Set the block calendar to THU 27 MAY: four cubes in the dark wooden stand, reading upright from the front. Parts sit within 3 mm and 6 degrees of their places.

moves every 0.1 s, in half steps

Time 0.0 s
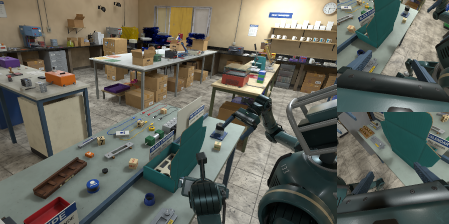C524 R583615460430561463453500589110e664639505 L535618376516558580598502479110e544645290

R500500500500500500460
R501510513501506498460
R503524532501514496460
R506540558500522494468
R509554579500530492500
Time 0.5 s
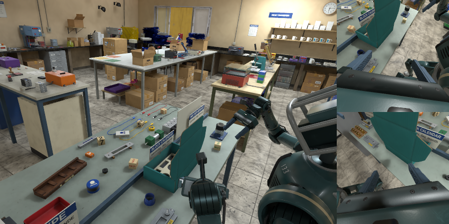C524 R584621469428563471464501593078e669640505 L535618376516558580598502479110e544645290

R511564594501538490500
R511568599501540490500
R511568599501540490500
R512568597501540490500
R512568597501540488500
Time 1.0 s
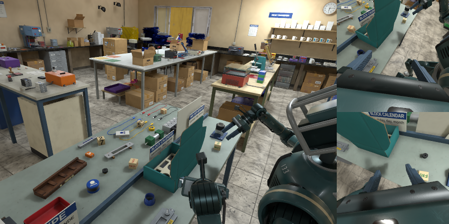C524 R587639494429570497499503600068e686643502 L535617376516558580598502479110e544645290

R514566598501540488500
R514564596503538490500
R514564591503536490500
R512554576500532492500
R509538557500524494500
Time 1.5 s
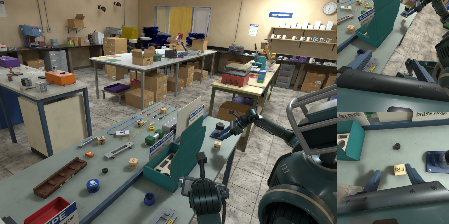C524 R590654517438576519530501595068e692644500 L535618376516558580598502479110e544645290

R505522533501514496500
hold
hold
hold
hold
R500516500
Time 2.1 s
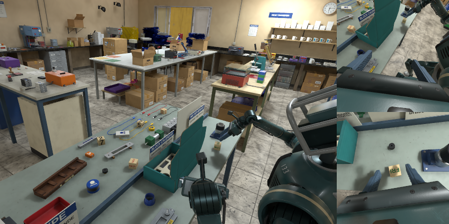C524 R590656520439577522534500594068e692645500 L535618376516558580598502479110e544645290

R502534501500502500500
R501550502
R499556504501502498500
R495556505
R490548506
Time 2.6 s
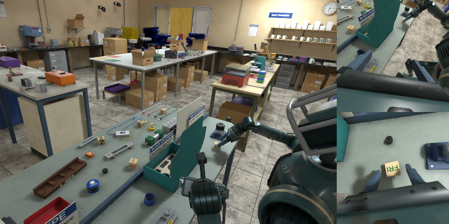C524 R590668520440577523535500593068e694648498 L535618376516558580598502479110e544645290

R488540505
R489530503
R493518502
hold
hold
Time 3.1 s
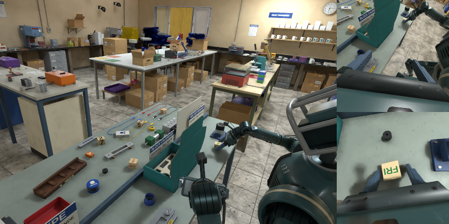C524 R588675521440577523536500593068e693651497 L535618376516558580598502479110e544645290

hold
R500498500500500500460
R500498500500500500460
R500500500500500500460
R500500500500500500460
R500500500500500500460
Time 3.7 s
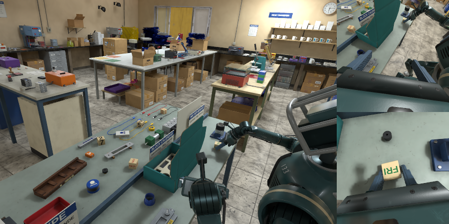C524 R588675521440577523535500593041e693651497 L535618376516558580598502479110e544645290

R500500500500500500460
R500500500500500500490
R500500500500500500490
R500490500500500500490
R500472500
R502450501501504502500
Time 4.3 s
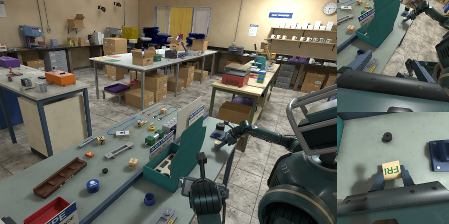C524 R588672521440577523535500593039e692650498 L535618376516558580598502479110e544645290

R504430501501508502500
R506420500501514502500
R506418500501522502500
R506430500501524504500
R506448500503520505500
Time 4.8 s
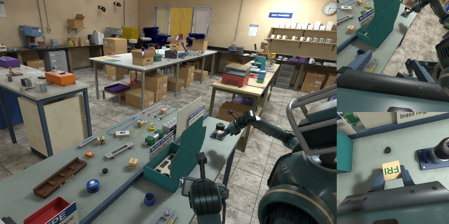C524 R589653521442575532549500587039e688646501 L535618376516558580598502479110e544645290

R504472499501512502500
R502488501
hold
hold
hold
R500496500 L500496500
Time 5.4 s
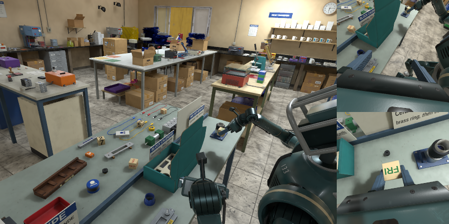C524 R590649521443574536553500585039e687645502 L535618376516558580598502479110e544645290

R500484500e500486500 L500482500e500482500
R500466500e500468500 L500466500e500466500
R500452500e498456499 L500452500e498452499
R500446500e496454501 L500448500e496448499
R500450500e498456501 L500450500e498452499
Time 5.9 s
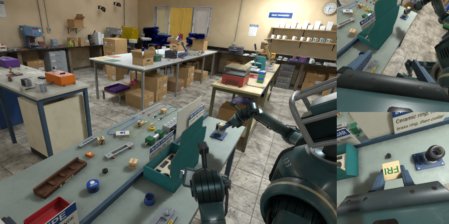C524 R590640521443574536553500585039e686637502 L535608376516558580598502479110e543636290

R500458500e502458501 L500458500e500458500
R500468500e505462497 L500466500e504466501
R500480500e507472498 L500480500e506480502
R500494500
L500502500
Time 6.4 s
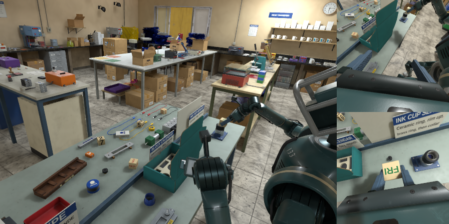C524 R590633521443574536553500585039e687629501 L535601376516558580598502479110e544629290

hold
hold
hold
B500498497
B501495488
B503489477
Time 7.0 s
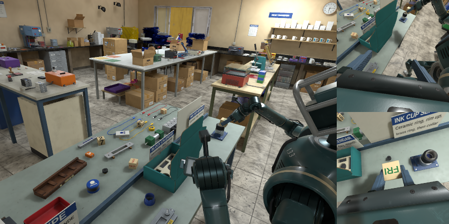C524 R593633523444574537555500583039e692629502 L535601379518558580597502477110e542629295

B504484466
B505479456
B506475446
B506471438
B506467431
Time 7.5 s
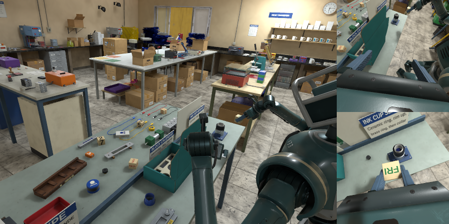C524 R623633538451574545568500574039e715629501 L542601405530558576592502462110e536629319

B507464425
B507463421
B507462419
B507461418
B508461418
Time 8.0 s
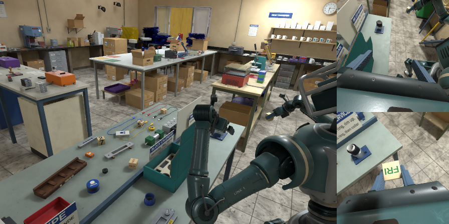C524 R680633553465574557586500552039e758629491 L565601448551558564578502437110e535629367

B507462420
B507464424
B506467429
B506470435
B506474443
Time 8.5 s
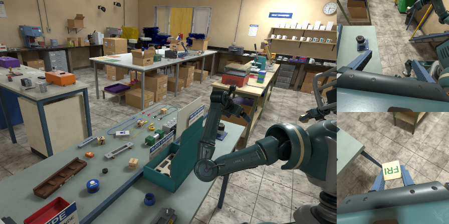C524 R736633551482574565596500527039e794629471 L597601481566558548558502418110e546629411

B505478452
B504482462
B503487473
B502492484
B502497494
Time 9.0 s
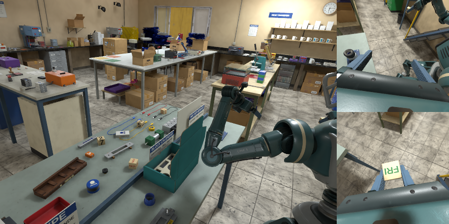C524 R762633545490574566599500514039e809629458 L615601493571558539547502412110e555629430

B505497500
B511494502
B518490502
B526485503
B533481504
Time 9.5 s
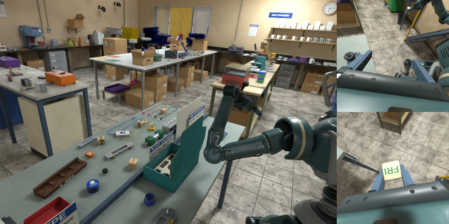C524 R765633552490574566599500515039e813629466 L619601499571558540548502412110e560629437

B539478505
B544475506
B549472507
B554470508
B558468508
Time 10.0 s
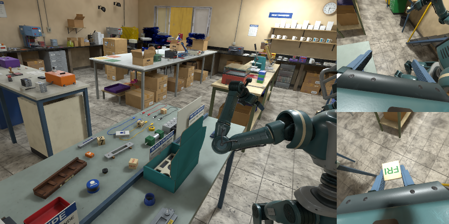C524 R776633577489574566599500517039e826629492 L631601521570558542550502413110e573629457

B561466508
B562465508
B564465508
B564464509
B564464509
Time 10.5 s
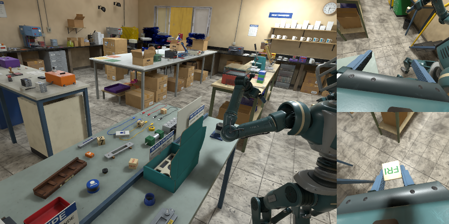C524 R790633613487574566598500520039e843629529 L647601552569558544552502415110e591629486

B563465509
B561466508
B559467508
B555469507
B551472507
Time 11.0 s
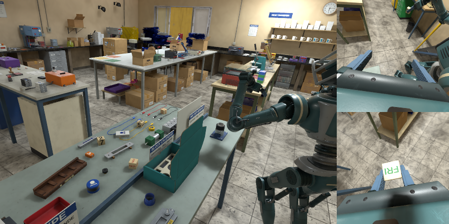C524 R803633647485574565597500523039e858629564 L661601582568558546555502416110e607629514

B545475506
B540478505
B534481504
B527484504
B520488503
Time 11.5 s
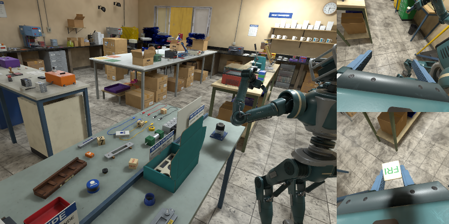C524 R810633669483574565597500525039e867629587 L670601601567558547556502417110e617629533

B513492502
B507497501
B503499502
B505498505
B509495510
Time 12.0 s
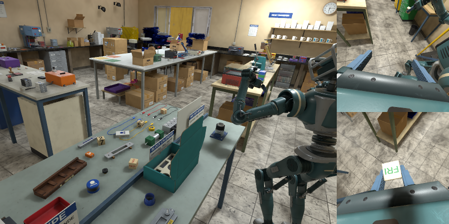C524 R811633673483574565597500526039e868629593 L671601604566558547557502418110e619629536

B515493515
B519491520
B524489525
B528487529
B532486534
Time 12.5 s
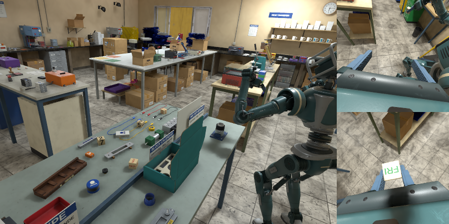C524 R804633689478574563594500533039e867629613 L670601609562558553563502423110e624629537

B536484538
B540482542
B544481546
B547480550
B550478553
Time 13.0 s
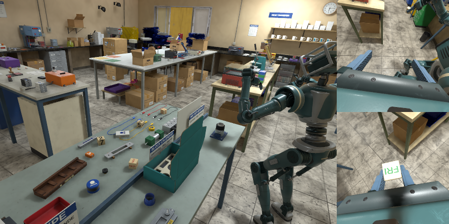C524 R786633718468574559588500547039e860629652 L666601618553558562575502433110e632629539

B554477556
B557476560
B560475563
B562474565
B565474567
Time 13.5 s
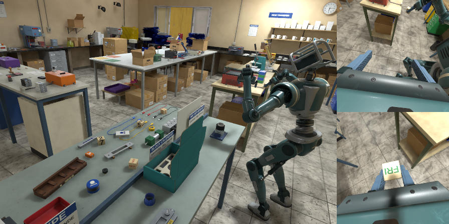C524 R754633752456574551576500565039e841629705 L659601629539558572587502451110e642629545

B567473570
B568472571
B569471572
B571471574
B572471575
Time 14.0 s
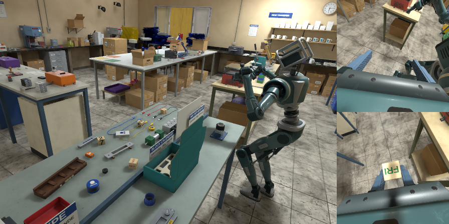C524 R707633784445574538556500583039e803629760 L647601640519558579597502476110e653629554

B572471576
B572471575
B572471575
B572471575
B572471575
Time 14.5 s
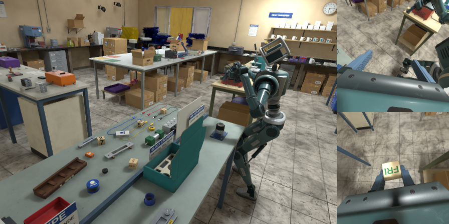C524 R650633802436574521531500595039e749629806 L632601647496558581600502503110e661629566

B571471573
B569472572
B567473570
B565473568
B563474566
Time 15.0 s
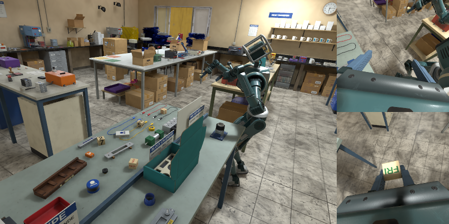C524 R593633804433574504506500600039e688629834 L616601650475558578596502529110e665629580

B561475564
B559475562
B555476558
B552478555
B549479551
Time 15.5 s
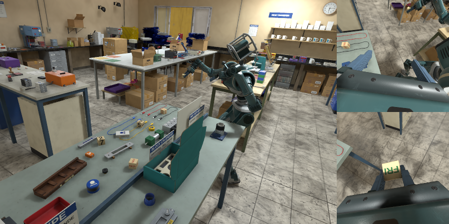C524 R547633795434574489484500599039e633629845 L602601650459558570587502549110e666629591

B545480548
B541482544
B538484540
B534485535
B530486531
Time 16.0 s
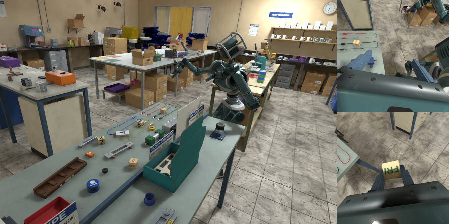C524 R515633782437574479469500595039e592629845 L593601647449558563578502562110e665629600

B525488527
B520490522
B516493518
B512495513
B508496508
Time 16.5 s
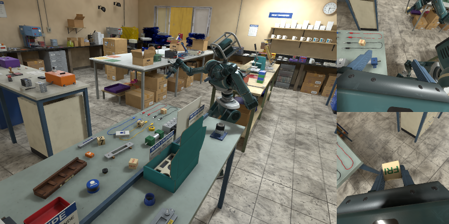C524 R501633774438574474461500592039e573629842 L588601646444558559573502568110e664629604

hold
B502498501
B503496501
B506493502
B509489502
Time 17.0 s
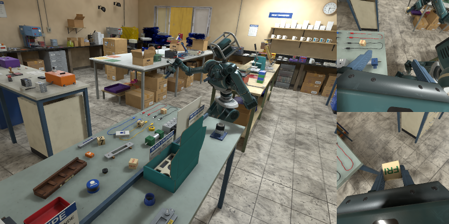C524 R498633774438574474461500592039e570629843 L587601646443558559573502568110e663629605

B512486503
B515483503
B518480504
B520477504
B522475505
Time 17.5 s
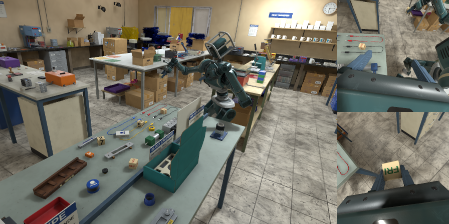C524 R488633780439574473459500591039e558629849 L578601653443558558572502569110e654629613

B523473506
B525470506
B527468507
B529466507
B531465507
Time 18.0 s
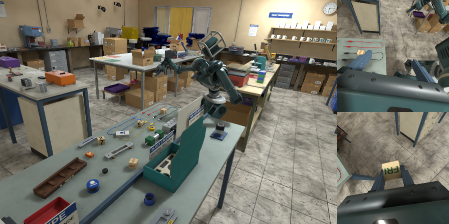C524 R470633789439574471457500590039e539629860 L563601664441558557570502571110e640629625

B532463507
B533462508
B534461508
B535460508
B535459508
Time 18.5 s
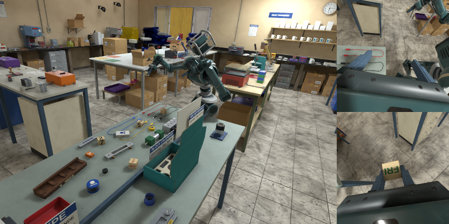C524 R447633799440574470455500589039e514629872 L543601677440558555568502573110e621629641

B535459508
B535459508
B535460509
B535460509
B534461508
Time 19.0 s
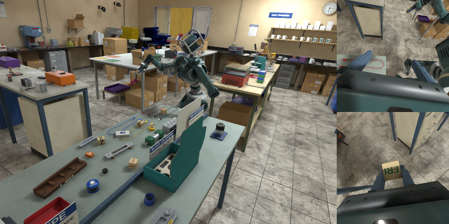C524 R422633809441574468452500588039e487629884 L522601690438558553566502575110e601629656

B533461507
B532463507
B531464508
B530466507
B528468507
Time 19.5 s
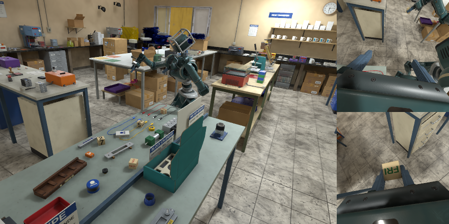C524 R399633818442574466450500586039e462629895 L503601702437558551564502577110e583629670

B526470506
B524472506
B522474505
B520477504
B517480504
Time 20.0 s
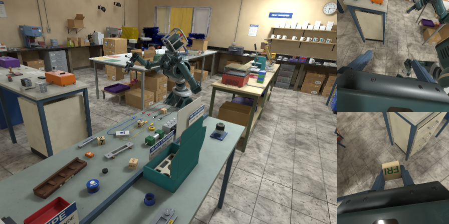C524 R382633824443574465448500585039e443629902 L488601710436558550563502578110e569629680

B515483504
B512486503
B510489502
B507492501
B504495501
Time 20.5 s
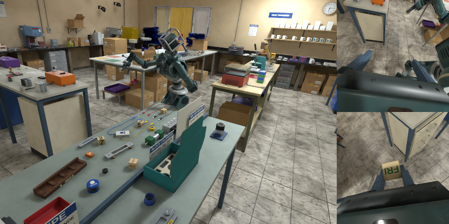C524 R374633827443574465447500585039e434629906 L481601714435558549562502579110e562629684

B502497501
B502498503
B505497506
B510495510
B514493514
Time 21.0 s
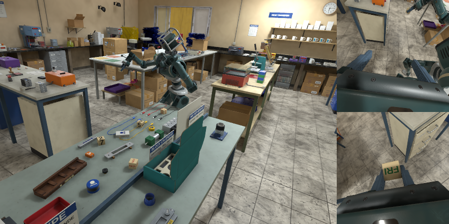C524 R371633825444574464446500584039e430629905 L480601714434558548560502580110e561629686

B518491518
B521488522
B525486525
B529485529
B533483533
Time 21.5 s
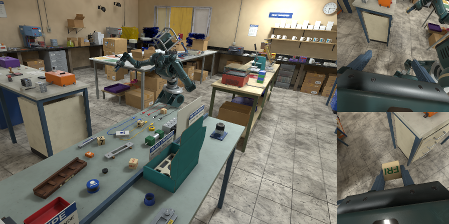C524 R357633814447574459439500579039e409629898 L474601712431558543554502584110e558629691

B536482537
B540480540
B543478543
B546477546
B549476550
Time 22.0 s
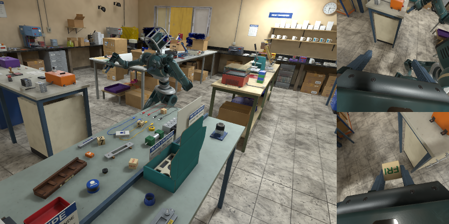C524 R334633790454574452428500569039e373629881 L466601707425558532540502591110e551629698

B552475553
B554473555
B557472557
B560471560
B562470562
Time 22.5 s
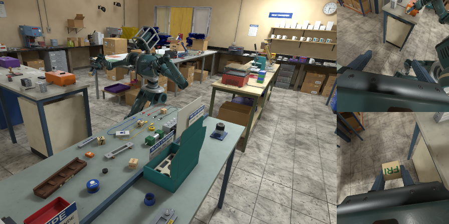C524 R310633753464574443415500553039e330629850 L456601698420558516521502598110e541629707

B563469564
B565469565
B567468567
B569467568
B569467569
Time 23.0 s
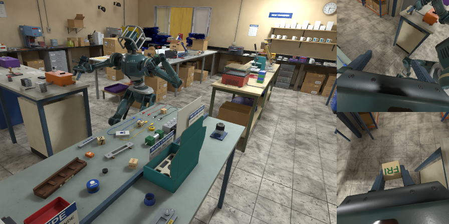C524 R292633704479574436405500531039e288629803 L446601685419558496497502600110e527629715

B570467570
B571467571
B571467571
B571467571
B571466571
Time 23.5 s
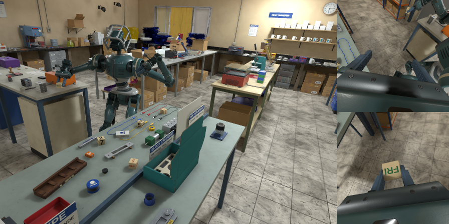C524 R286633648496574433400500506039e257629743 L440601670422558476472502596110e511629719

B570466571
B570467570
B569468569
B568468568
B567468567
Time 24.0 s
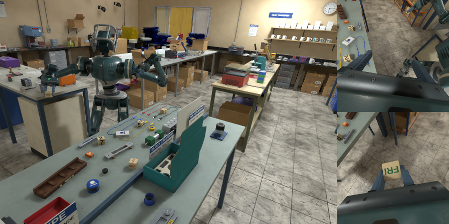C524 R294633593513574434402500481039e242629677 L438601653431558457448502586110e494629718

B565468566
B563469564
B561470562
B560471559
B557472557
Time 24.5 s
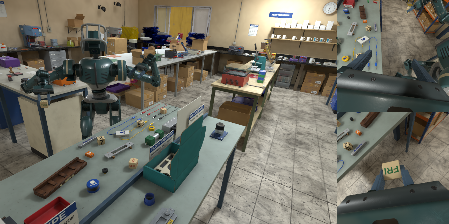C524 R313633547528574439409500459039e243629617 L439601638443558442430502571110e479629715

B555474555
B552475553
B549476550
B546477547
B543478543
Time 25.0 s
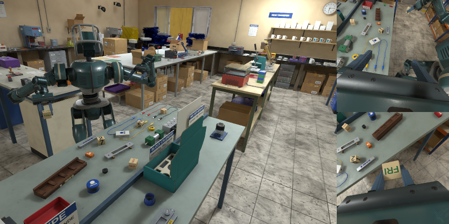C524 R337633513539574445418500442039e255629569 L444601626455558432418502557110e468629709

B539480540
B536481536
B532483533
B529485529
B525487526
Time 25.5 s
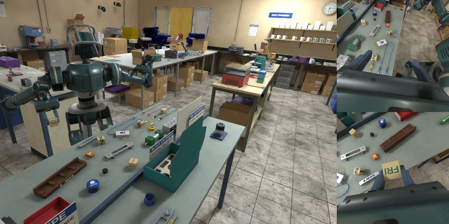C524 R356633492545574451426500432039e268629537 L447601619464558427411502546110e461629704

B521489522
B517491518
B514493514
B510494510
B506496506
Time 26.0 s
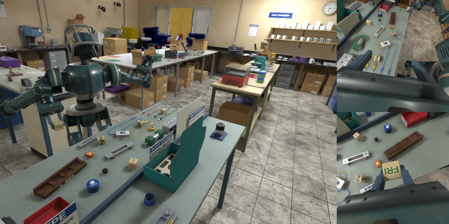C524 R367633484548574454431500428039e276629523 L450601615468558425408502540110e458629701

hold
hold
hold
hold
hold
B500499501
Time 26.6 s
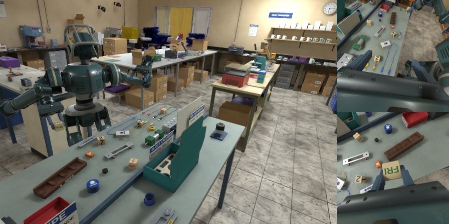C524 R367633483549574454431500428039e276629522 L450601615468558425408502540110e458629701

B500495507
B499489518
B499482530
B499475540
B500470548
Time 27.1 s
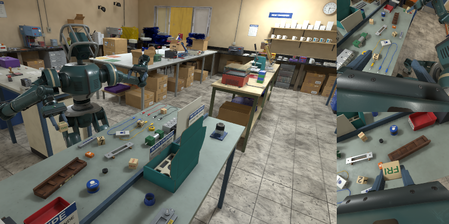C524 R374633481553574459438500421039e279629513 L444601620476558422405502531110e447629706

B500466553
B499465556
B499465556
B499467553
B500470548
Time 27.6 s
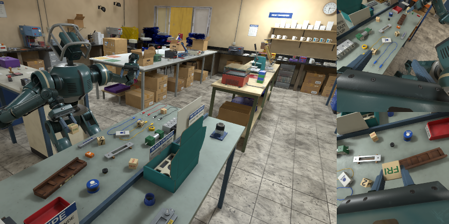C524 R389633478560574470455500411039e290629491 L430601629492558419401502512110e416629713

B500475541
B499480532
B499487521
B500494510
hold
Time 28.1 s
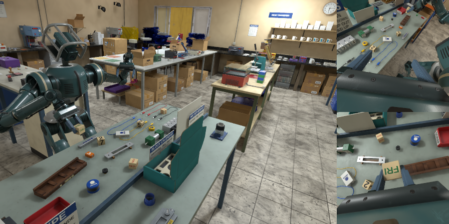C524 R396633478562574475463500407039e297629480 L424601631499558418400502503110e400629714

hold
hold
hold
hold
hold
R491510479
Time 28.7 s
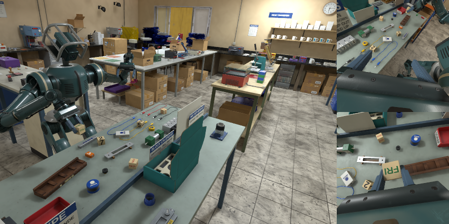C524 R396633478562574475463500407039e297629481 L425601631498558418400502503110e400629714

R482520455
R470532429502500501500
R463538412
R459542403499500502500
R460544401499500502500
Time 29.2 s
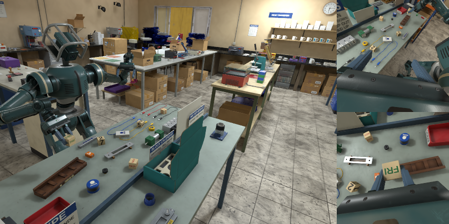C524 R389642460562575476463500407039e284625482 L425601631498558418400502503110e400629714

R460544399
R460544399501500502500
R458544401
R460544401
R464546407499500502500
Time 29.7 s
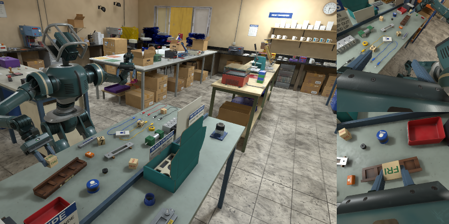C524 R378653434561576476463501407039e280624482 L425601631498558418400502503110e400629714

R474548416
R496546443
R511538470
R513522491
hold
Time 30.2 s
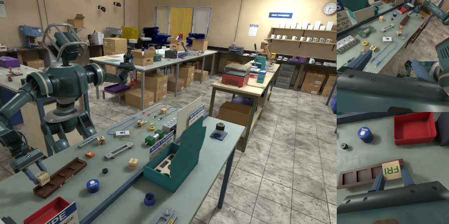C524 R377664420560577476463500407039e287629482 L425601631498558418400502503110e400629714

R502500501
hold
R502502501
R510508494503500505500
R519516491504500507500
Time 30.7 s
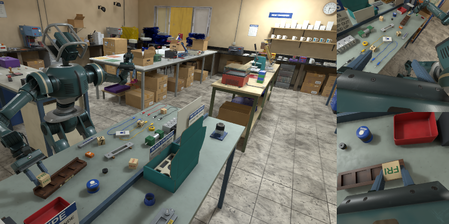C524 R378665420558578477463500407039e289630482 L424601631498558418400502503110e400629714

R517522492
R507526498501500502500
R498524499
R500522500
R500514500
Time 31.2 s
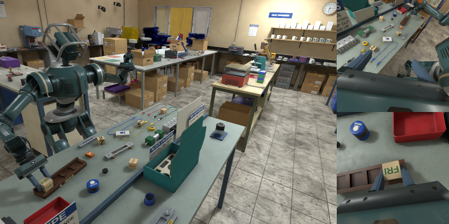C524 R380671419557579478463501407039e293632482 L425601631498558418400502503110e400629714

hold
hold
R499504502500500500529 L500500500500500500460
L500500500500500500460
L500500500500500500460
R499504498 L501500498
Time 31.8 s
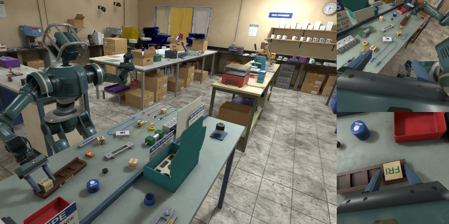C524 R380671419557579478463500407065e293632482 L424601632498558418400502503110e400629714

hold
L501500498500500500462
hold
hold
hold
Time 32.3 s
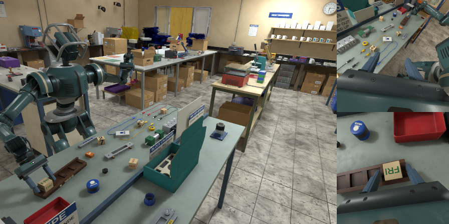C524 R380671419557579478463500407068e293632482 L425601632498558418400502503068e400629714

hold
R498496499 L510508501502496501500
R496482501 L527522506504490501500
R491462504 L551540510505484504500
R488446505 L572554516505478504500
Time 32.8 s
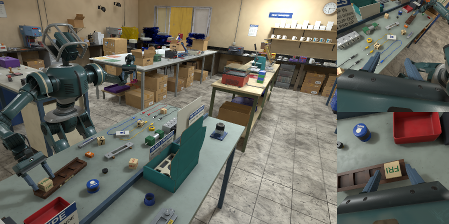C524 R378664420557579478463500407068e290630482 L434609633506560421400500493068e398632714

R486440506 L586564518507474504500
R484438506 L590570519507470504500
R486446506 L592572522510470503500
R488458505 L592570522510470503500
R493476502 L592570520510470503500
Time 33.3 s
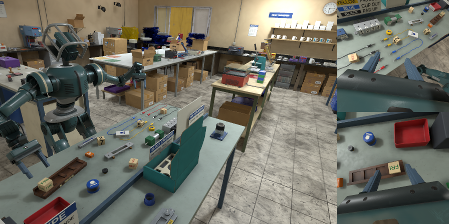C524 R375652421557579478463500407068e287625481 L455625638521566428405498470068e396634714

R498488499 L592570520508470502500
L592570522507470504500e507478506
L591570524509470505500
L591570524510470503500
L592568522508468502500
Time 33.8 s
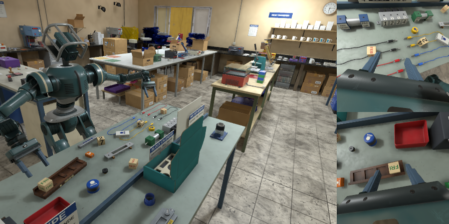C524 R375651421557579478463500407068e287625481 L479644644536572441416498446068e399628715

L586562518508472502500
L574554517508476502500
L564546516506478502500e531452492
L552538513504480501500e529472487
L542528512502484501500
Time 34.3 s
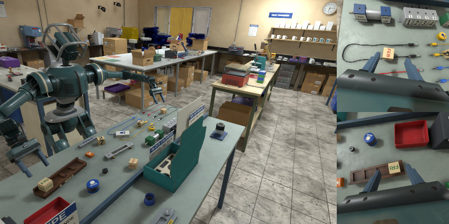C524 R375652421557579478463500407068e287625481 L496657648545576453428500431068e407617714

L527516508502492501500
hold
hold
L500500500
hold
L500502500
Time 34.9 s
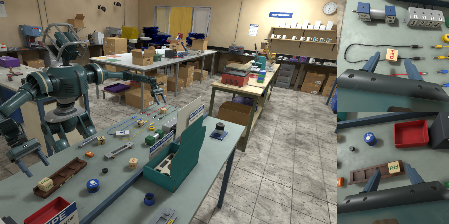C524 R375652421557579478463500407068e287625481 L498659649546577455430500429068e408619712

L505516497500496500500
L510536493500494500500
L516554488
L516560486500496500500
L515554485
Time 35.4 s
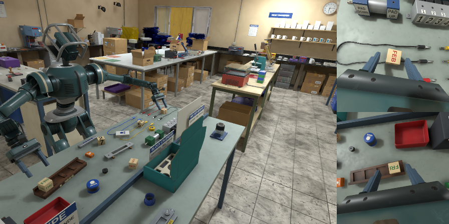C524 R375652421557579478463500407068e287625481 L501670646547577457432500427068e410627708

L513542489
L508526494
hold
L500502500
hold
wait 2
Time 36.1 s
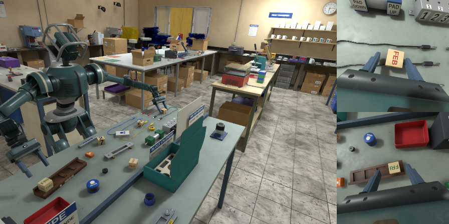C524 R375652421557579478463500407068e287625481 L502675645547577457432500426068e411631705

L500500500500500500460
L500500500500500500460
L500500500500500500460
L500500500500500500460
L500500500500500500460
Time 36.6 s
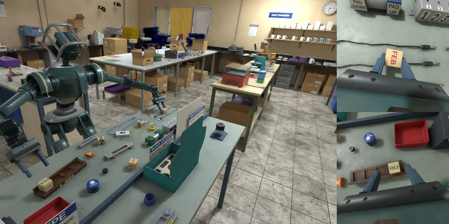C524 R375652421557579478463500407068e287625481 L502675645547577457432500426040e411631705

L500500500500500500490
L500500500500500500490
L500500500500500500490
R502498509500496500500 L500490500
R508496529495486495500 L498470499
R514490552490472491500 L490448491498502501500
R520486576487458486500 L473436471498506506500
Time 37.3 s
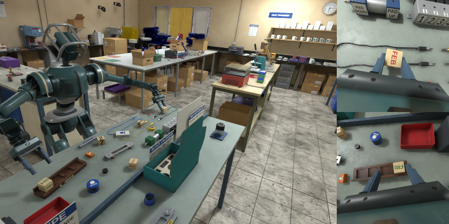C524 R376651427562576481473498404068e283624481 L502669644547577456432499427039e411629706

R525484594486448484500 L457440448497510512500
R527484603485444481500e463500512 L440460427496512515500
R528482608483442481500 L430480416495514517500
R525482609483442481500 L425490412495516519500
R525482609483442481500 L425490412493516519500
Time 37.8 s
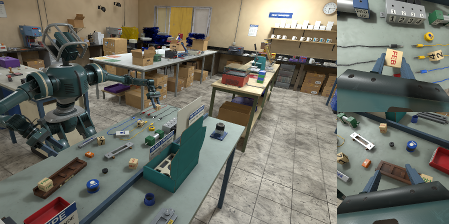C524 R383646453577564505520484403068e275624484 L486660626531580449425488435039e414628704

R523482608483440481500 L425488414493516519500
R523482608483440481500 L425488414495516519500
R521482608485442481500 L427488413495516519500
R519484609485442481500 L427488413495516519500
R519484609483442481500 L427488415495516519500
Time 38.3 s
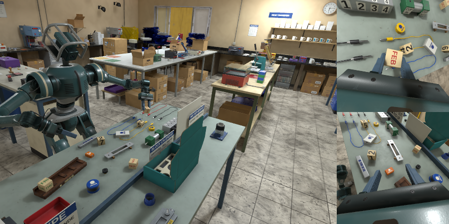C524 R388641482576554536560463429068e278631485 L467657603510581442420471447039e420635694

R517484607483442481500 L425488414495516519500
R518484605483442481500 L425488414493516519500
R516486604485444481500 L425486414493516517500e519530433
R513488599484446483500 L426486417495516517500
R511488586485452485500 L427486415495516519500
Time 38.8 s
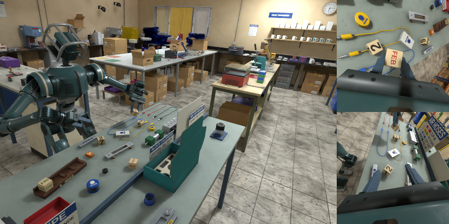C524 R393638509559550563578443473068e292639486 L447653581488578438420456460039e425642677

R509490563489464488500 L427486415495516519500
R505494541494478492500 L427486415493514519500
R501498519 L426486417493514519500
R501500504 L426486417495516519500
R501500498500500500500 L426484417495516517500
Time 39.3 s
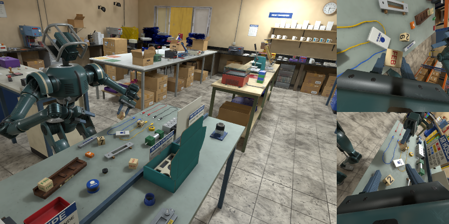C524 R394636519550551570577437491068e299641486 L427650559466571438424441474039e428646657

L426484417495516517500
L426484417493514519500e485512415
R500500500 L428484417493514519500e480512415
L431486422495514517500
L441488431496512515500
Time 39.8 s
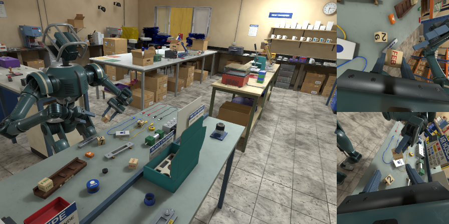C524 R394636519550551570577437491068e300641486 L408646537447561441432428487039e424648635

L454490449495510511500
L472492467496506507500
L487496486
hold
hold
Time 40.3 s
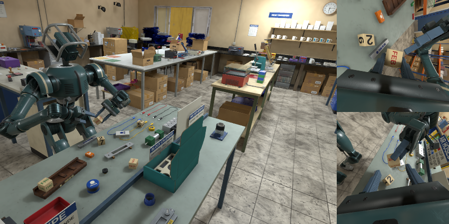C524 R394636519550551570577437491068e300641486 L401644530441556442436424492039e422648627

L502500501
R503504505
R514508516
R523514529
R528520539 L500500500
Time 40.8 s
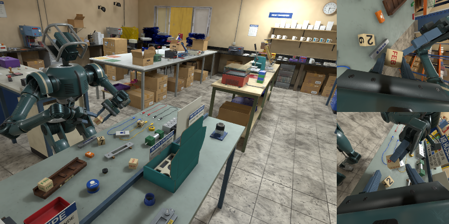C524 R397638522549551571577437491068e302643487 L401644530441556442436424491039e422648627

R530524540
R528524539
R524520534499500498500
R520518526
R513516520
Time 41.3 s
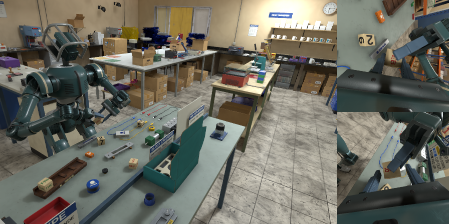C524 R403643531550551570576436492068e308647489 L401644530441556442436424491039e422648627

R507508510
hold
hold
hold
R501500498500500500460
R501500498500500500460
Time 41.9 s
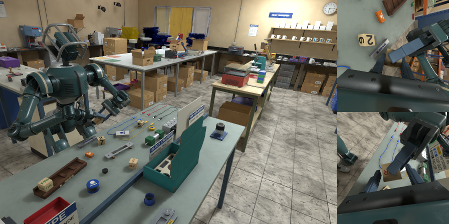C524 R404644533550551570576436492064e308647490 L401644530441556442436424491039e422648627

R500500500500500500460
R499500502500500500460
R500500500500500500460
R500500500500500500490
R500500500500500500490
R500500500500500500490
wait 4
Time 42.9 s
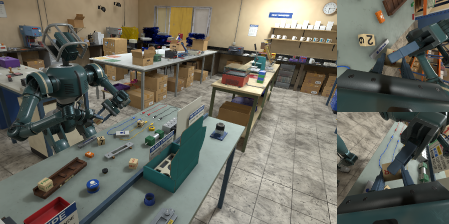C524 R404644533550551570577436492039e308647490 L401644530441556442436424491039e422648627

L500500500500500500529
hold
hold
hold
hold
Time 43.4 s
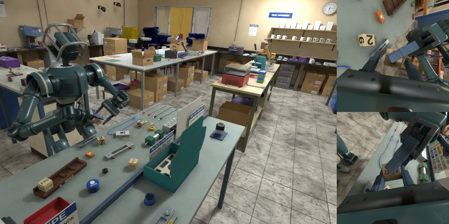C524 R404644533550551570577436492039e308647490 L401644530441556442436424491068e422648627

hold
L503496503
L511488512
L524478524
L536466535
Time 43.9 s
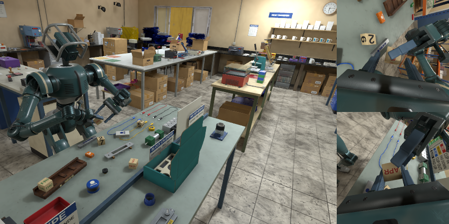C524 R404644533550551570577436492039e308647490 L405641533441556442436424491068e423647629

R500500494501506502500 L542460541
R498502479505516505500 L542458541
R495506459510530509500 L537464538
R494510440515544513500 L527472529
R493512429518554516500 L516484517
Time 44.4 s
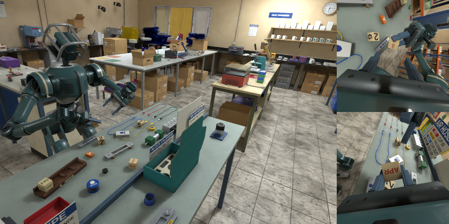C524 R404646523562550560576444467039e301646489 L414632542441556442436424491068e428642634

R491514423518558518500 L508494509
R489514420518558518500
R490514418520560518500e449480498
R488514418520560518500e457480498
R488516418519560520500
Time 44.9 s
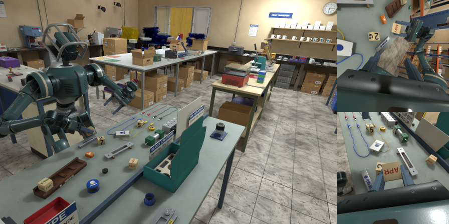C524 R401650502579553531554465423039e286641488 L415632543441556442436424491068e429641635

R486516417517560519500
R486516417518560518500
R484516418520560518500
R482518418520560518500
R482516418520560518500
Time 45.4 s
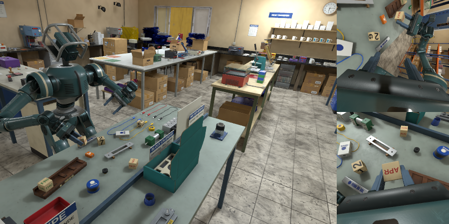C524 R396654480577564499510486401039e281637487 L415632543441556442436424491068e429641635

R482516418520560518500
R481518420519558520500
R484524425518556518500
R493530436515546515500
R508534459508528509500
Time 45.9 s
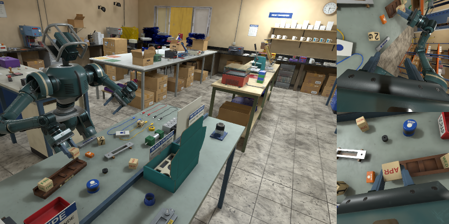C524 R393660461561576477465500406039e288638486 L415632543441556442436424491068e429641635

R514528481
R510516494
R502504499500500500500 L500498500
R500500500
hold
R500502500499500502500
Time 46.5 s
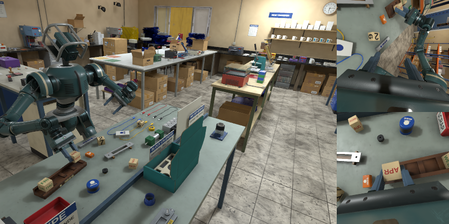C524 R395663460559577476463500407039e291640486 L415632543441556442436424491068e429641635

R502504501502500507500
R502506499505500512500
R502508499506498514500
R501514498506498514500
R500524500
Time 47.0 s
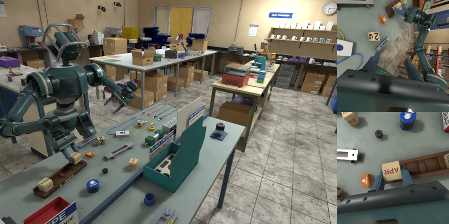C524 R395666460552583480463500407039e296640486 L415632543441556442436424491068e429641635

R502532501501500504500
R500532500
R500530500
R498532499
hold
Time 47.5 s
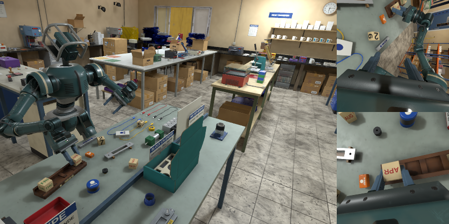C524 R396668460551583480463500407039e296641486 L415631543441556442436424492068e429641635

hold
L501502496
R498524499
R498506499
R500492500499500498500
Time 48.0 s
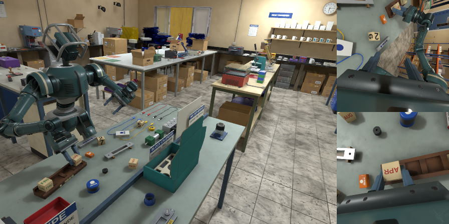C524 R396668460550584480463500407039e297641486 L415632543441556442436424491068e429641635

R502480499492500483500
R504476499489500474500
R504486501
R502496499498500493500
hold
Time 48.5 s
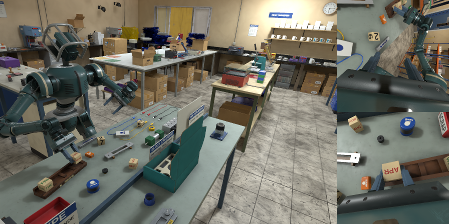C524 R396665459561576476463500407039e291641487 L415632542441556442436424491068e429641635

hold
R499508502499500498500
R499520502499500496500
R499524502
R498522499
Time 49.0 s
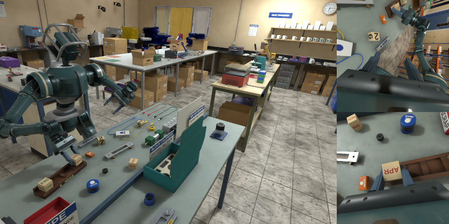C524 R396668460562574476463500407039e290642488 L415632542441556442436424491068e429641635

R500520500
R500518500
R500512500
hold
hold
R498504499
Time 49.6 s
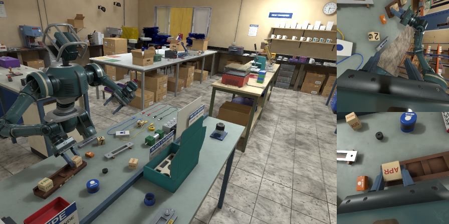C524 R396670459563574476463500407039e289643488 L415632543441556442436424491068e429641635

R496498499
hold
hold
R498504499
R498508499
R498510499
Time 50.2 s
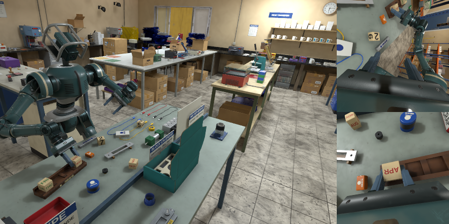C524 R396670459563574476464500407039e289643488 L415632543441556442436424491068e429641635

hold
hold
R498504499499500502529
R498498501500500500500 L502502501
R495478505 L515510513504490493500e500504515
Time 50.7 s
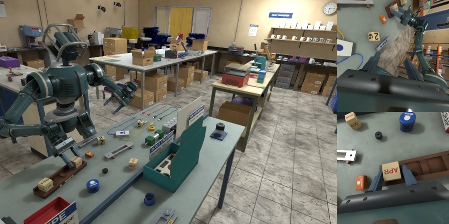C524 R396670459563574476464500407053e288643488 L415632542441556442436424491068e429641635

R490454507e495488495 L530522527509478482500
R483430508 L546534544514464473500
R481424509 L559542554518454466500
R481432507 L567544563521448462500
R484450506 L567546565521448462500
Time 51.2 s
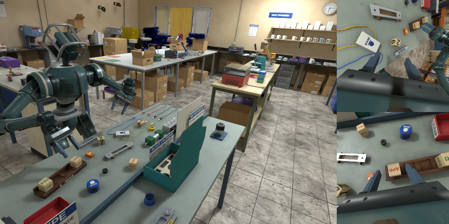C524 R392654461563573476464500407068e286637486 L427640554478575437427444460068e431641651

R491474504 L568546567521448462500
L568544569522448460500
L569542572522448460500
L567540571521448462500
L565538571521450462500
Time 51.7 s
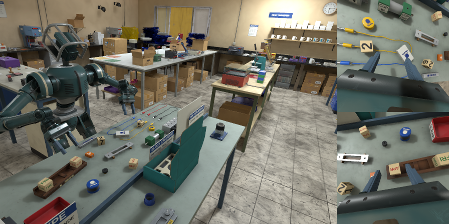C524 R390651462563574476464500407068e285635485 L445652572533583455443479421068e431639665

L559534565521454464500
R500500500 L545526552514464473500
L531518536510474480500
L517508519507486490500
L507502506
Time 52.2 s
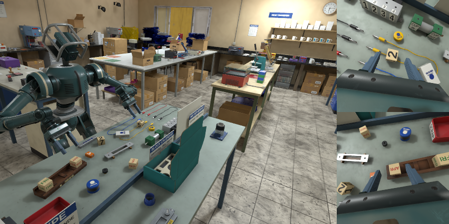C524 R390651462563574476464500407068e285635485 L455658584560577478466500406068e430639667

hold
hold
L505524495
L513548491498502499500
L517562490
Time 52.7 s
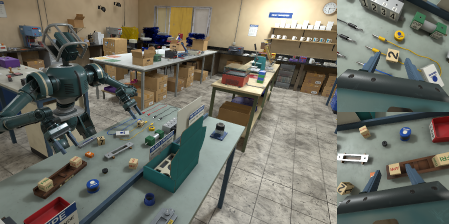C524 R390651462563574476464500407068e285635485 L457663583560577478466500406068e429641667

L519560491500502500500
L517554492500502500500e493508504
L514544494
L509526496
hold
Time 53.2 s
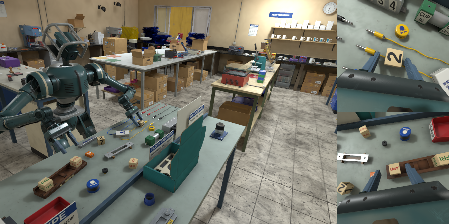C524 R390651462563574476464500407068e285635485 L461675582560577477465500406068e427644668

hold
hold
L500498500500500500460
L500500500500500500460
L500500500500500500460
L500500500500500500460
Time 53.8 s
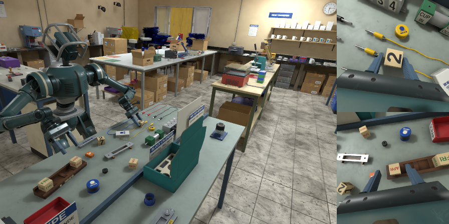C524 R390651462563574476464500407068e285635485 L461675581560577477465500407048e427644668

L500500500500500500460
L500500500500500500460
hold
hold
R502498507499494496500 L500486500
R505496520496482491500 L500464500
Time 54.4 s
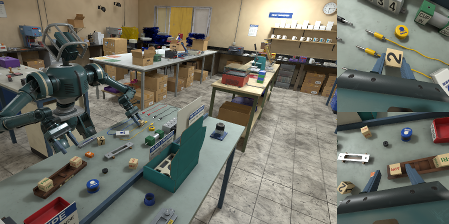C524 R391651463565572477467501406068e285635485 L461673581560577477465500407039e427643668

R508492538492466483500 L493444494506512500500
R512488551490452476500 L482436484515528500500
R514488562489444472500 L470444473523544500500
R512486566488442470500e471510515 L466466467527554501500
R512486568488440470500 L462484464529558500500
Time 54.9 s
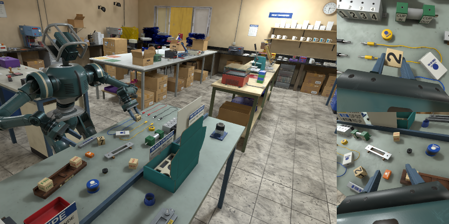C524 R394648477584554505510493401068e276634488 L455661576551581472436514425039e432636664

R509486569488438470500 L462490464527560499500
R507486569488438470500 L462492464523562498500
R505486570488438470500 L462492464521562498500
R506486568486440469500 L462490466520562497500
R503486570486440469500 L462488466518564495500
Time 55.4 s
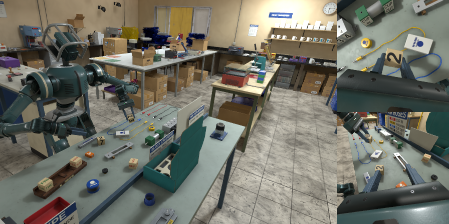C524 R395644495582534546556473421068e281645492 L445658567535587465407527474039e435631658

R501488569488438470500 L462490466516564494500
R500488566488438470500 L462490464512564495500
R498490564487440471500 L464490465510564494500
R497490562487444471500 L464490467509566492500
R495492553490452476500 L461488468507566491500
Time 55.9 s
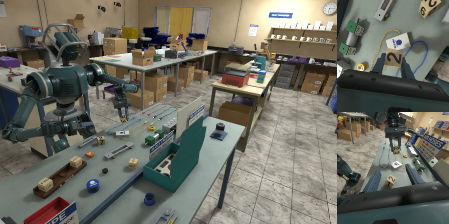C524 R395641512555523580577449462068e297653494 L435656558518589458411533533039e437627653

R497494539493464481500 L462488466503566490500
R498498522495478488500 L462488466501566490500
L464488467499564489500
R499500502 L464488467497564489500
L463488469494564490500
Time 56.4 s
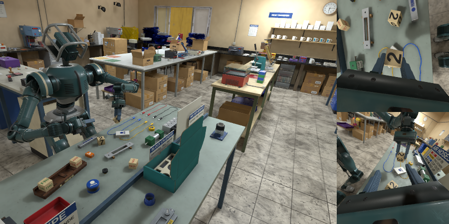C524 R395641516545522587577442474068e303653494 L425653549499588453448540575039e437624647

L463488469491566489500
L463488469489566488500
L464488467487564486500
L462486466485562487500
L463486469481562486500
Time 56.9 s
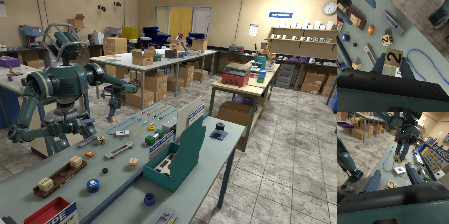C524 R395641516545522586578442474068e303653494 L415649541480584449501552585039e437624641

L465488469479562486500
L465488469477560485500
L463488469475558487500
L463486471473558486500
L466488472473556486500
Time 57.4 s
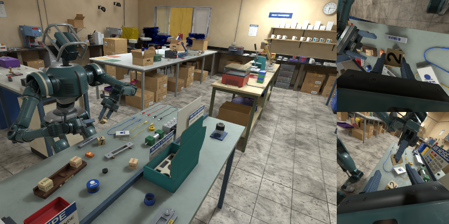C524 R395641516545522586578442474068e303653494 L406646533462576447548565558039e435626634

L473490478476546489500
L480492484483534493500
L488494490489520495500
hold
L498500499498502499500
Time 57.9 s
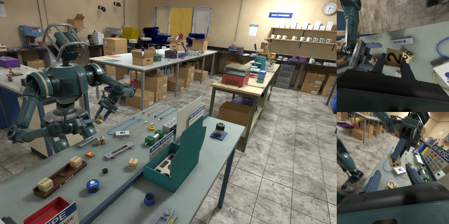C524 R395641516545522586578442474068e303653494 L402645529454572448562568539039e433628629

hold
L500500500
R506500508
R516500523500498500500
R525502536
R531504546
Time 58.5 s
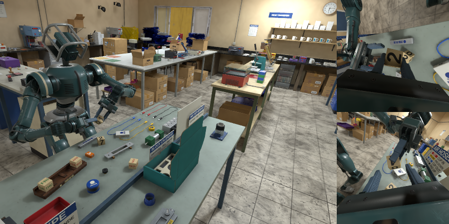C524 R398641520544522587578442475068e306654495 L402645529454572448562568538039e433628629

R530508548
R527508545
R522508540
R517508534
R512506524
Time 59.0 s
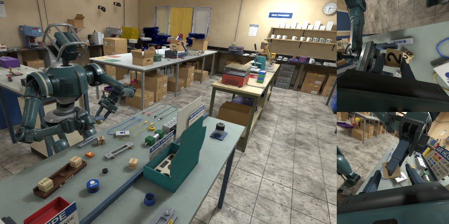C524 R404643531544522587578442475068e311657498 L402645529454572448562568538039e433628629

hold
hold
hold
R500500500500498500460
R500500500500498500460
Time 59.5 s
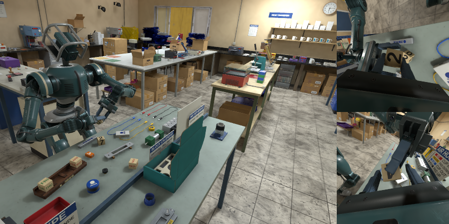C524 R405643533544522587578442475063e311657499 L402645529454572448562568538039e433628629

R500500500500500500460
R498500499500500500460
R498500499500500500460
R500500500500500500460
hold
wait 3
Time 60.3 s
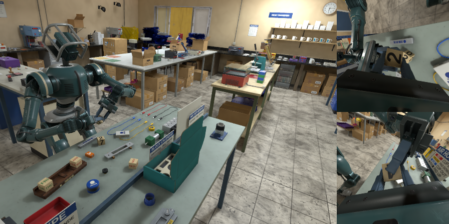C524 R405644533544522587578442475039e311657499 L402645529454572448562568538039e433628629

L500500500501500498529
hold
hold
hold
L500500500
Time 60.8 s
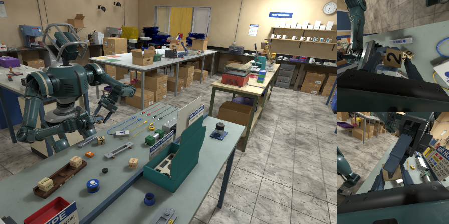C524 R405643533544522587578442475039e311657499 L402645529454572448563568539068e433628629

hold
L503494505
L511482513
L521466523
L528454533
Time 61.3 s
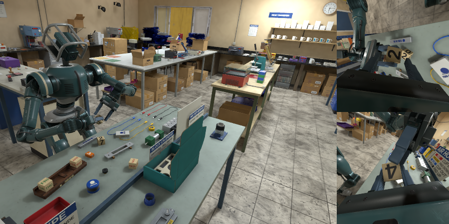C524 R405643533544522587578442475039e311657499 L405640533454572448563568539068e434626631

R499500487501506502500 L533448537
R495502465504518509500 L533450537
R488506438506532516500 L527456530
R485508413508544523500e432490489 L518468524
R483510398509552527500 L513480514
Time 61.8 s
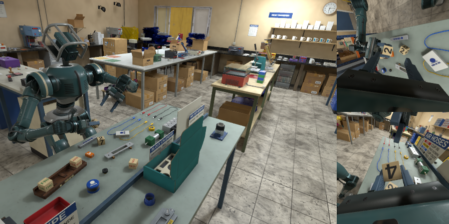C524 R402645518562525575576455453039e302656497 L412629541454572448563568539068e437621637

R481510391511556528500
R478512388511556528500
R478512388510556530500
R476512387510558530500 L500500500
R476512387508558529500
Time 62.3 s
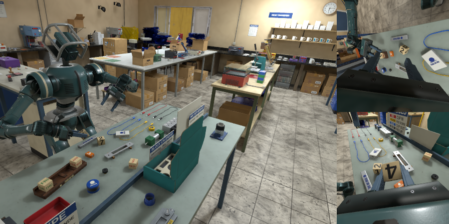C524 R396648489583539540550478416039e284647492 L412628541454572448563568539068e437620638

R474512387510556530500
R473514384510556530500e470450481
R471514384511558528500e478452481
R468514385511558528500e488454482
R466512386510558530500e501458482
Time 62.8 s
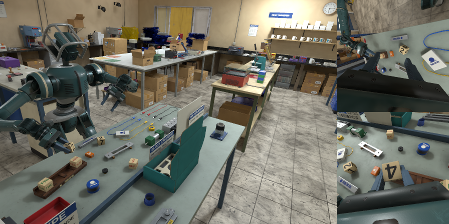C524 R389651459581559502506495400039e276634487 L412628541454572448563568539068e437620638

R465514388510558530500
R469516391511556528500
R473520397509552526500
R488526420507538521500
R505532454503520511500
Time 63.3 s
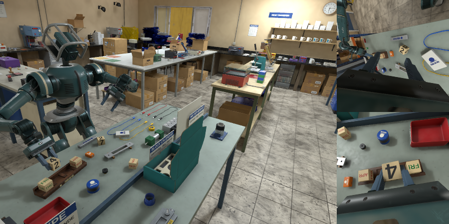C524 R383657434561576477465500406039e284630483 L412628541454572448563567539068e437620638

R513526483501508504500
R509514496
hold
hold
R504518499
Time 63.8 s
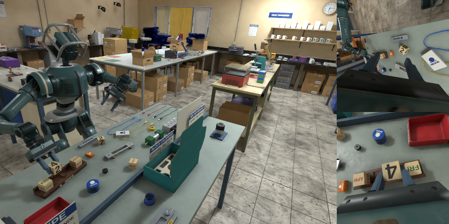C524 R384660433560576476463500407039e288632483 L412628541454572448563568539068e437620638

R509534498502498501500
R508544500
R504538501
R498534501
R498526501
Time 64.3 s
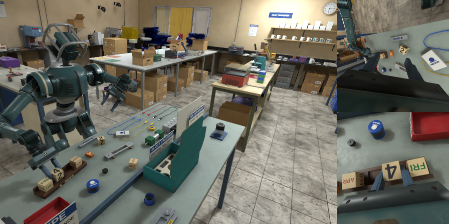C524 R385669432560577477463500407039e289635484 L412628541454572448563568539068e437620638

R499514502
hold
R498502499
hold
R500502500500500500510
R500502500500500500508
hold
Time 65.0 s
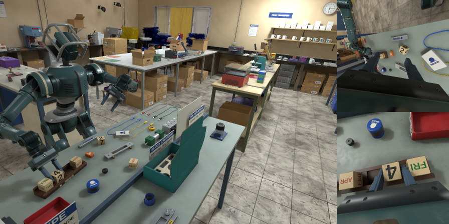C524 R385670432560576477463500407047e289636485 L412628541454572448563568539068e437620638

hold
R499498502 L500500500501498502500
R495482503 L504500507502490509500
R488458505 L508498515501476519500
R482432505 L514498523501462527500
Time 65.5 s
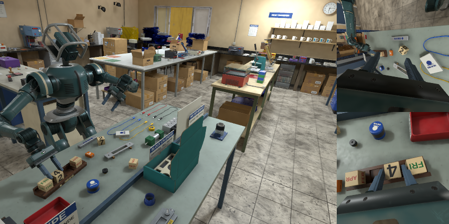C524 R384665433560577477463500407047e287634484 L413628543454568443551572546068e437622641

R482422513 L519496528503452534500
R489430538500506500500 L522498531504446538500
R501450569500514500500 L524496532503444540500
R516478590500518500500e491502504 L524498532503446540500
R523498600500520500500 L524498532503446540500
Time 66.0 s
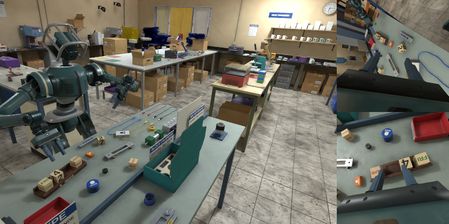C524 R384652449557577471455500411047e282628483 L419627551465556425498580561068e436627659

R529508604500522500500 L524498532503444540500
R529510604500522500500 L526498534503444540500
R531508604500522500500 L526500534503444540500
R528508606502522501500 L528500535503444540500
R528508606502522501500 L528500535503446540500
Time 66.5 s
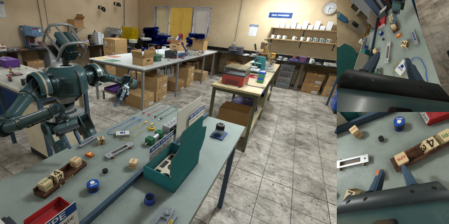C524 R391654476550577460438500422047e292638485 L426627560488550414442567547068e432626676

R528508606500522500500 L527502537503446540500
R528508606500522500500e594526514 L527502537503444540500
R529506604500522500500e598500507 L527502537503444540500
R527506603500522500500e604486509 L527502537503444540500
R527508603500522500500e610480517 L526502539503444540500
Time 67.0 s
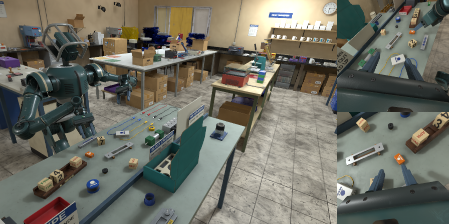C524 R398656504542576451424500436047e317643489 L433628570513552416408538510068e429624686

R526508599500522500500e610470521 L524504540503444540500
R526508593502520501500e607434510 L524506540503446540500
R518506574502514501500e588418504 L524504538502448538500
R511504549500512500500e563430505 L523504538502450536500
R505504526e534462505 L517502530502460530500
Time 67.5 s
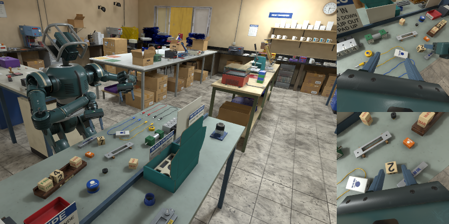C524 R403657523534576445415500447047e341629492 L439629580531562428406506465068e428622690

L511502520502470521500
L506502510501484513500
hold
hold
hold
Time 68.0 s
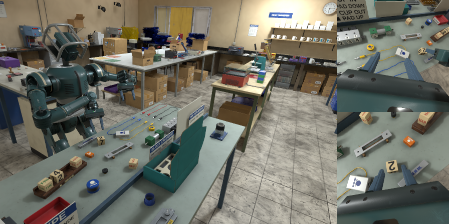C524 R403658523534576445415500447047e343627492 L440629582533564431410499456068e428622689

R505516497499500502521e501492498
R510532493e501486496
R514546487500502500500e500484494
R515550485e500484494
R513550485e499486496
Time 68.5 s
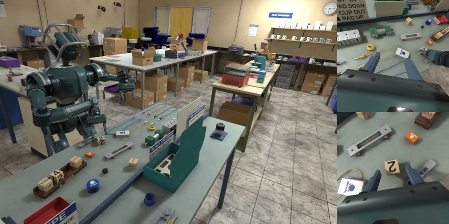C524 R406667521533577445415500448068e343624491 L440629582533564431410499456068e428622689

R510544486e501484496
R508538488e503482497
R507530491e503484497
R504518495e502490499
hold
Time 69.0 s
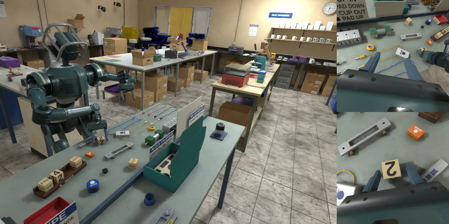C524 R408675518533577445415500448068e344620490 L440629582533564431410500456068e428622689

hold
hold
R500500500502500501460
R500500500500500500460
R500500500500500500460
R499500502500500500460
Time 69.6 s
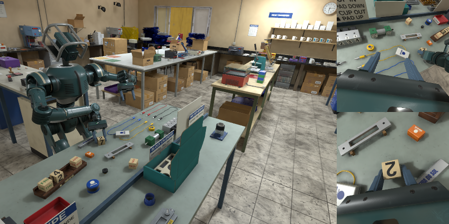C524 R408675519533577445415500448042e344620490 L440629582533564431410500456068e428622689

R500500500500500500460
R500500500500500500460
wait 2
R500486500
R501462498
R496438486500496500500
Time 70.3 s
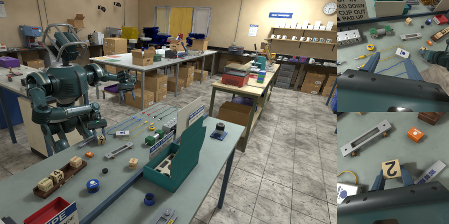C524 R408672518533577445415500448039e344619490 L440629582533564431410499456068e428622689

R489424466500492500500
R482426439500486500500 L500500500
R474442416500478500500
R470460402500474500500
R469470398500474500500
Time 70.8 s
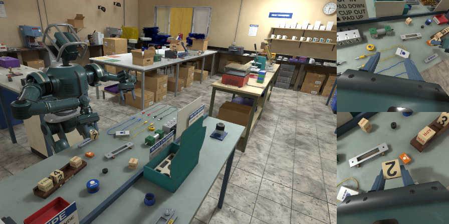C524 R403656502541577451424500436039e323609479 L440629582533564431410499456068e428622689

R467476395500474500500e370474475
R467482395500472500500
R466488395500472500500
R466496395500472500500
R466502395500472500500
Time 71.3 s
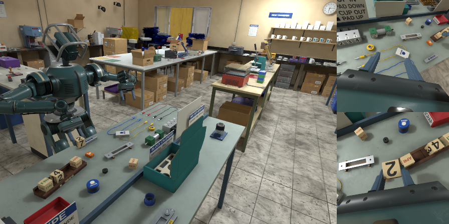C524 R394651474552577463442500419039e292605477 L440629582533564431410499456068e428622689

R466510395500472500500
R468518399500472500500
R475528406500474500500
R488534426500480500500
R507536454498488499500
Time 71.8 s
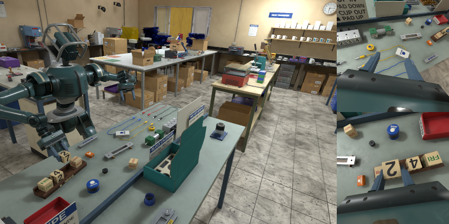C524 R387657449559577476461501408039e282606479 L440629582533564431410500456068e428622689

R514528481
R510514494
hold
hold
R499500502
hold
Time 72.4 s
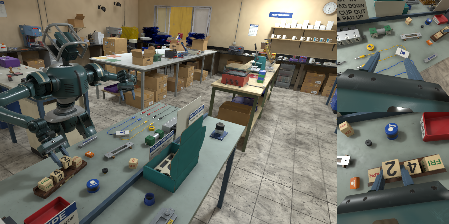C524 R389661446560577476463500407039e284607478 L440629582533564431410500456068e428622689

R500502500
R504516501
R506534502502498501500
R506538502e511500497
R500534500
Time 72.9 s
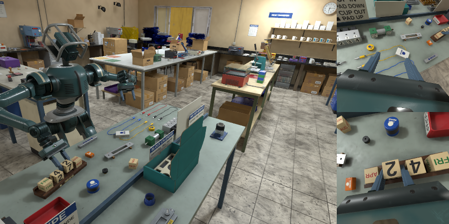C524 R390667447560577478464501407039e286608478 L440629582533564431410500456068e428622689

R499526502
R498524501
R500514500
R500506500
hold
hold
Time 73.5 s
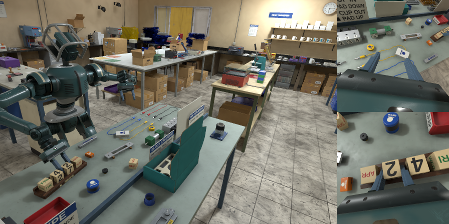C524 R390670447560577477464500407039e287608478 L440629582533564431410500456068e428622689

R500506500500500500510
R500506500499500502508
R498506499
hold
R496496501
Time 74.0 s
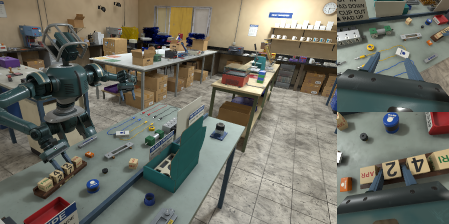C524 R390670447560577477464500407047e287608478 L440629582533564431410499456068e428622689

R491478504
R488454505
R486436506
R474428509
R458424515
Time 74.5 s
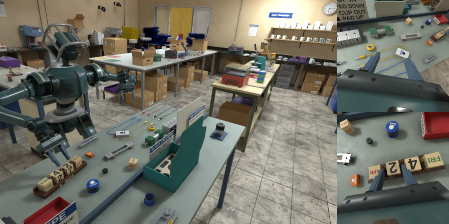C524 R386658448559577477464500407047e281606479 L440629582533564431410499456068e428622689

R439432524
R425450531
R418468533
R418474533
R430478528
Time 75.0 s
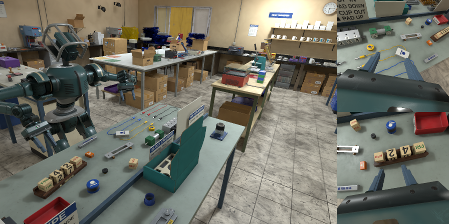C524 R367646456559577476464499407047e261604488 L440629582533564431410499456068e428622689

R448484521502500499500
R470492510
hold
hold
R500500500
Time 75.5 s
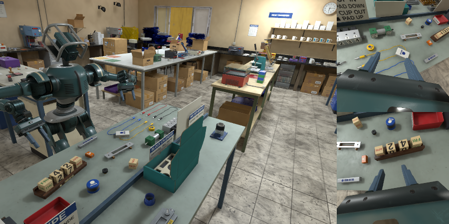C524 R360643458560577477464501407047e255603493 L440629582533564431410499456068e428622689

hold
hold
hold
hold
hold
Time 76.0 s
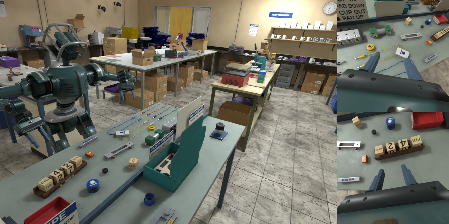C524 R360643458560577477464501407047e254603493 L440629582533564431410500456068e428622689

hold
hold
hold
hold
hold
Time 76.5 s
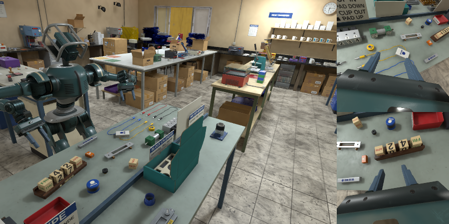C524 R360643458560577477464501407047e254603493 L440629582533564431410500456068e428622689

done
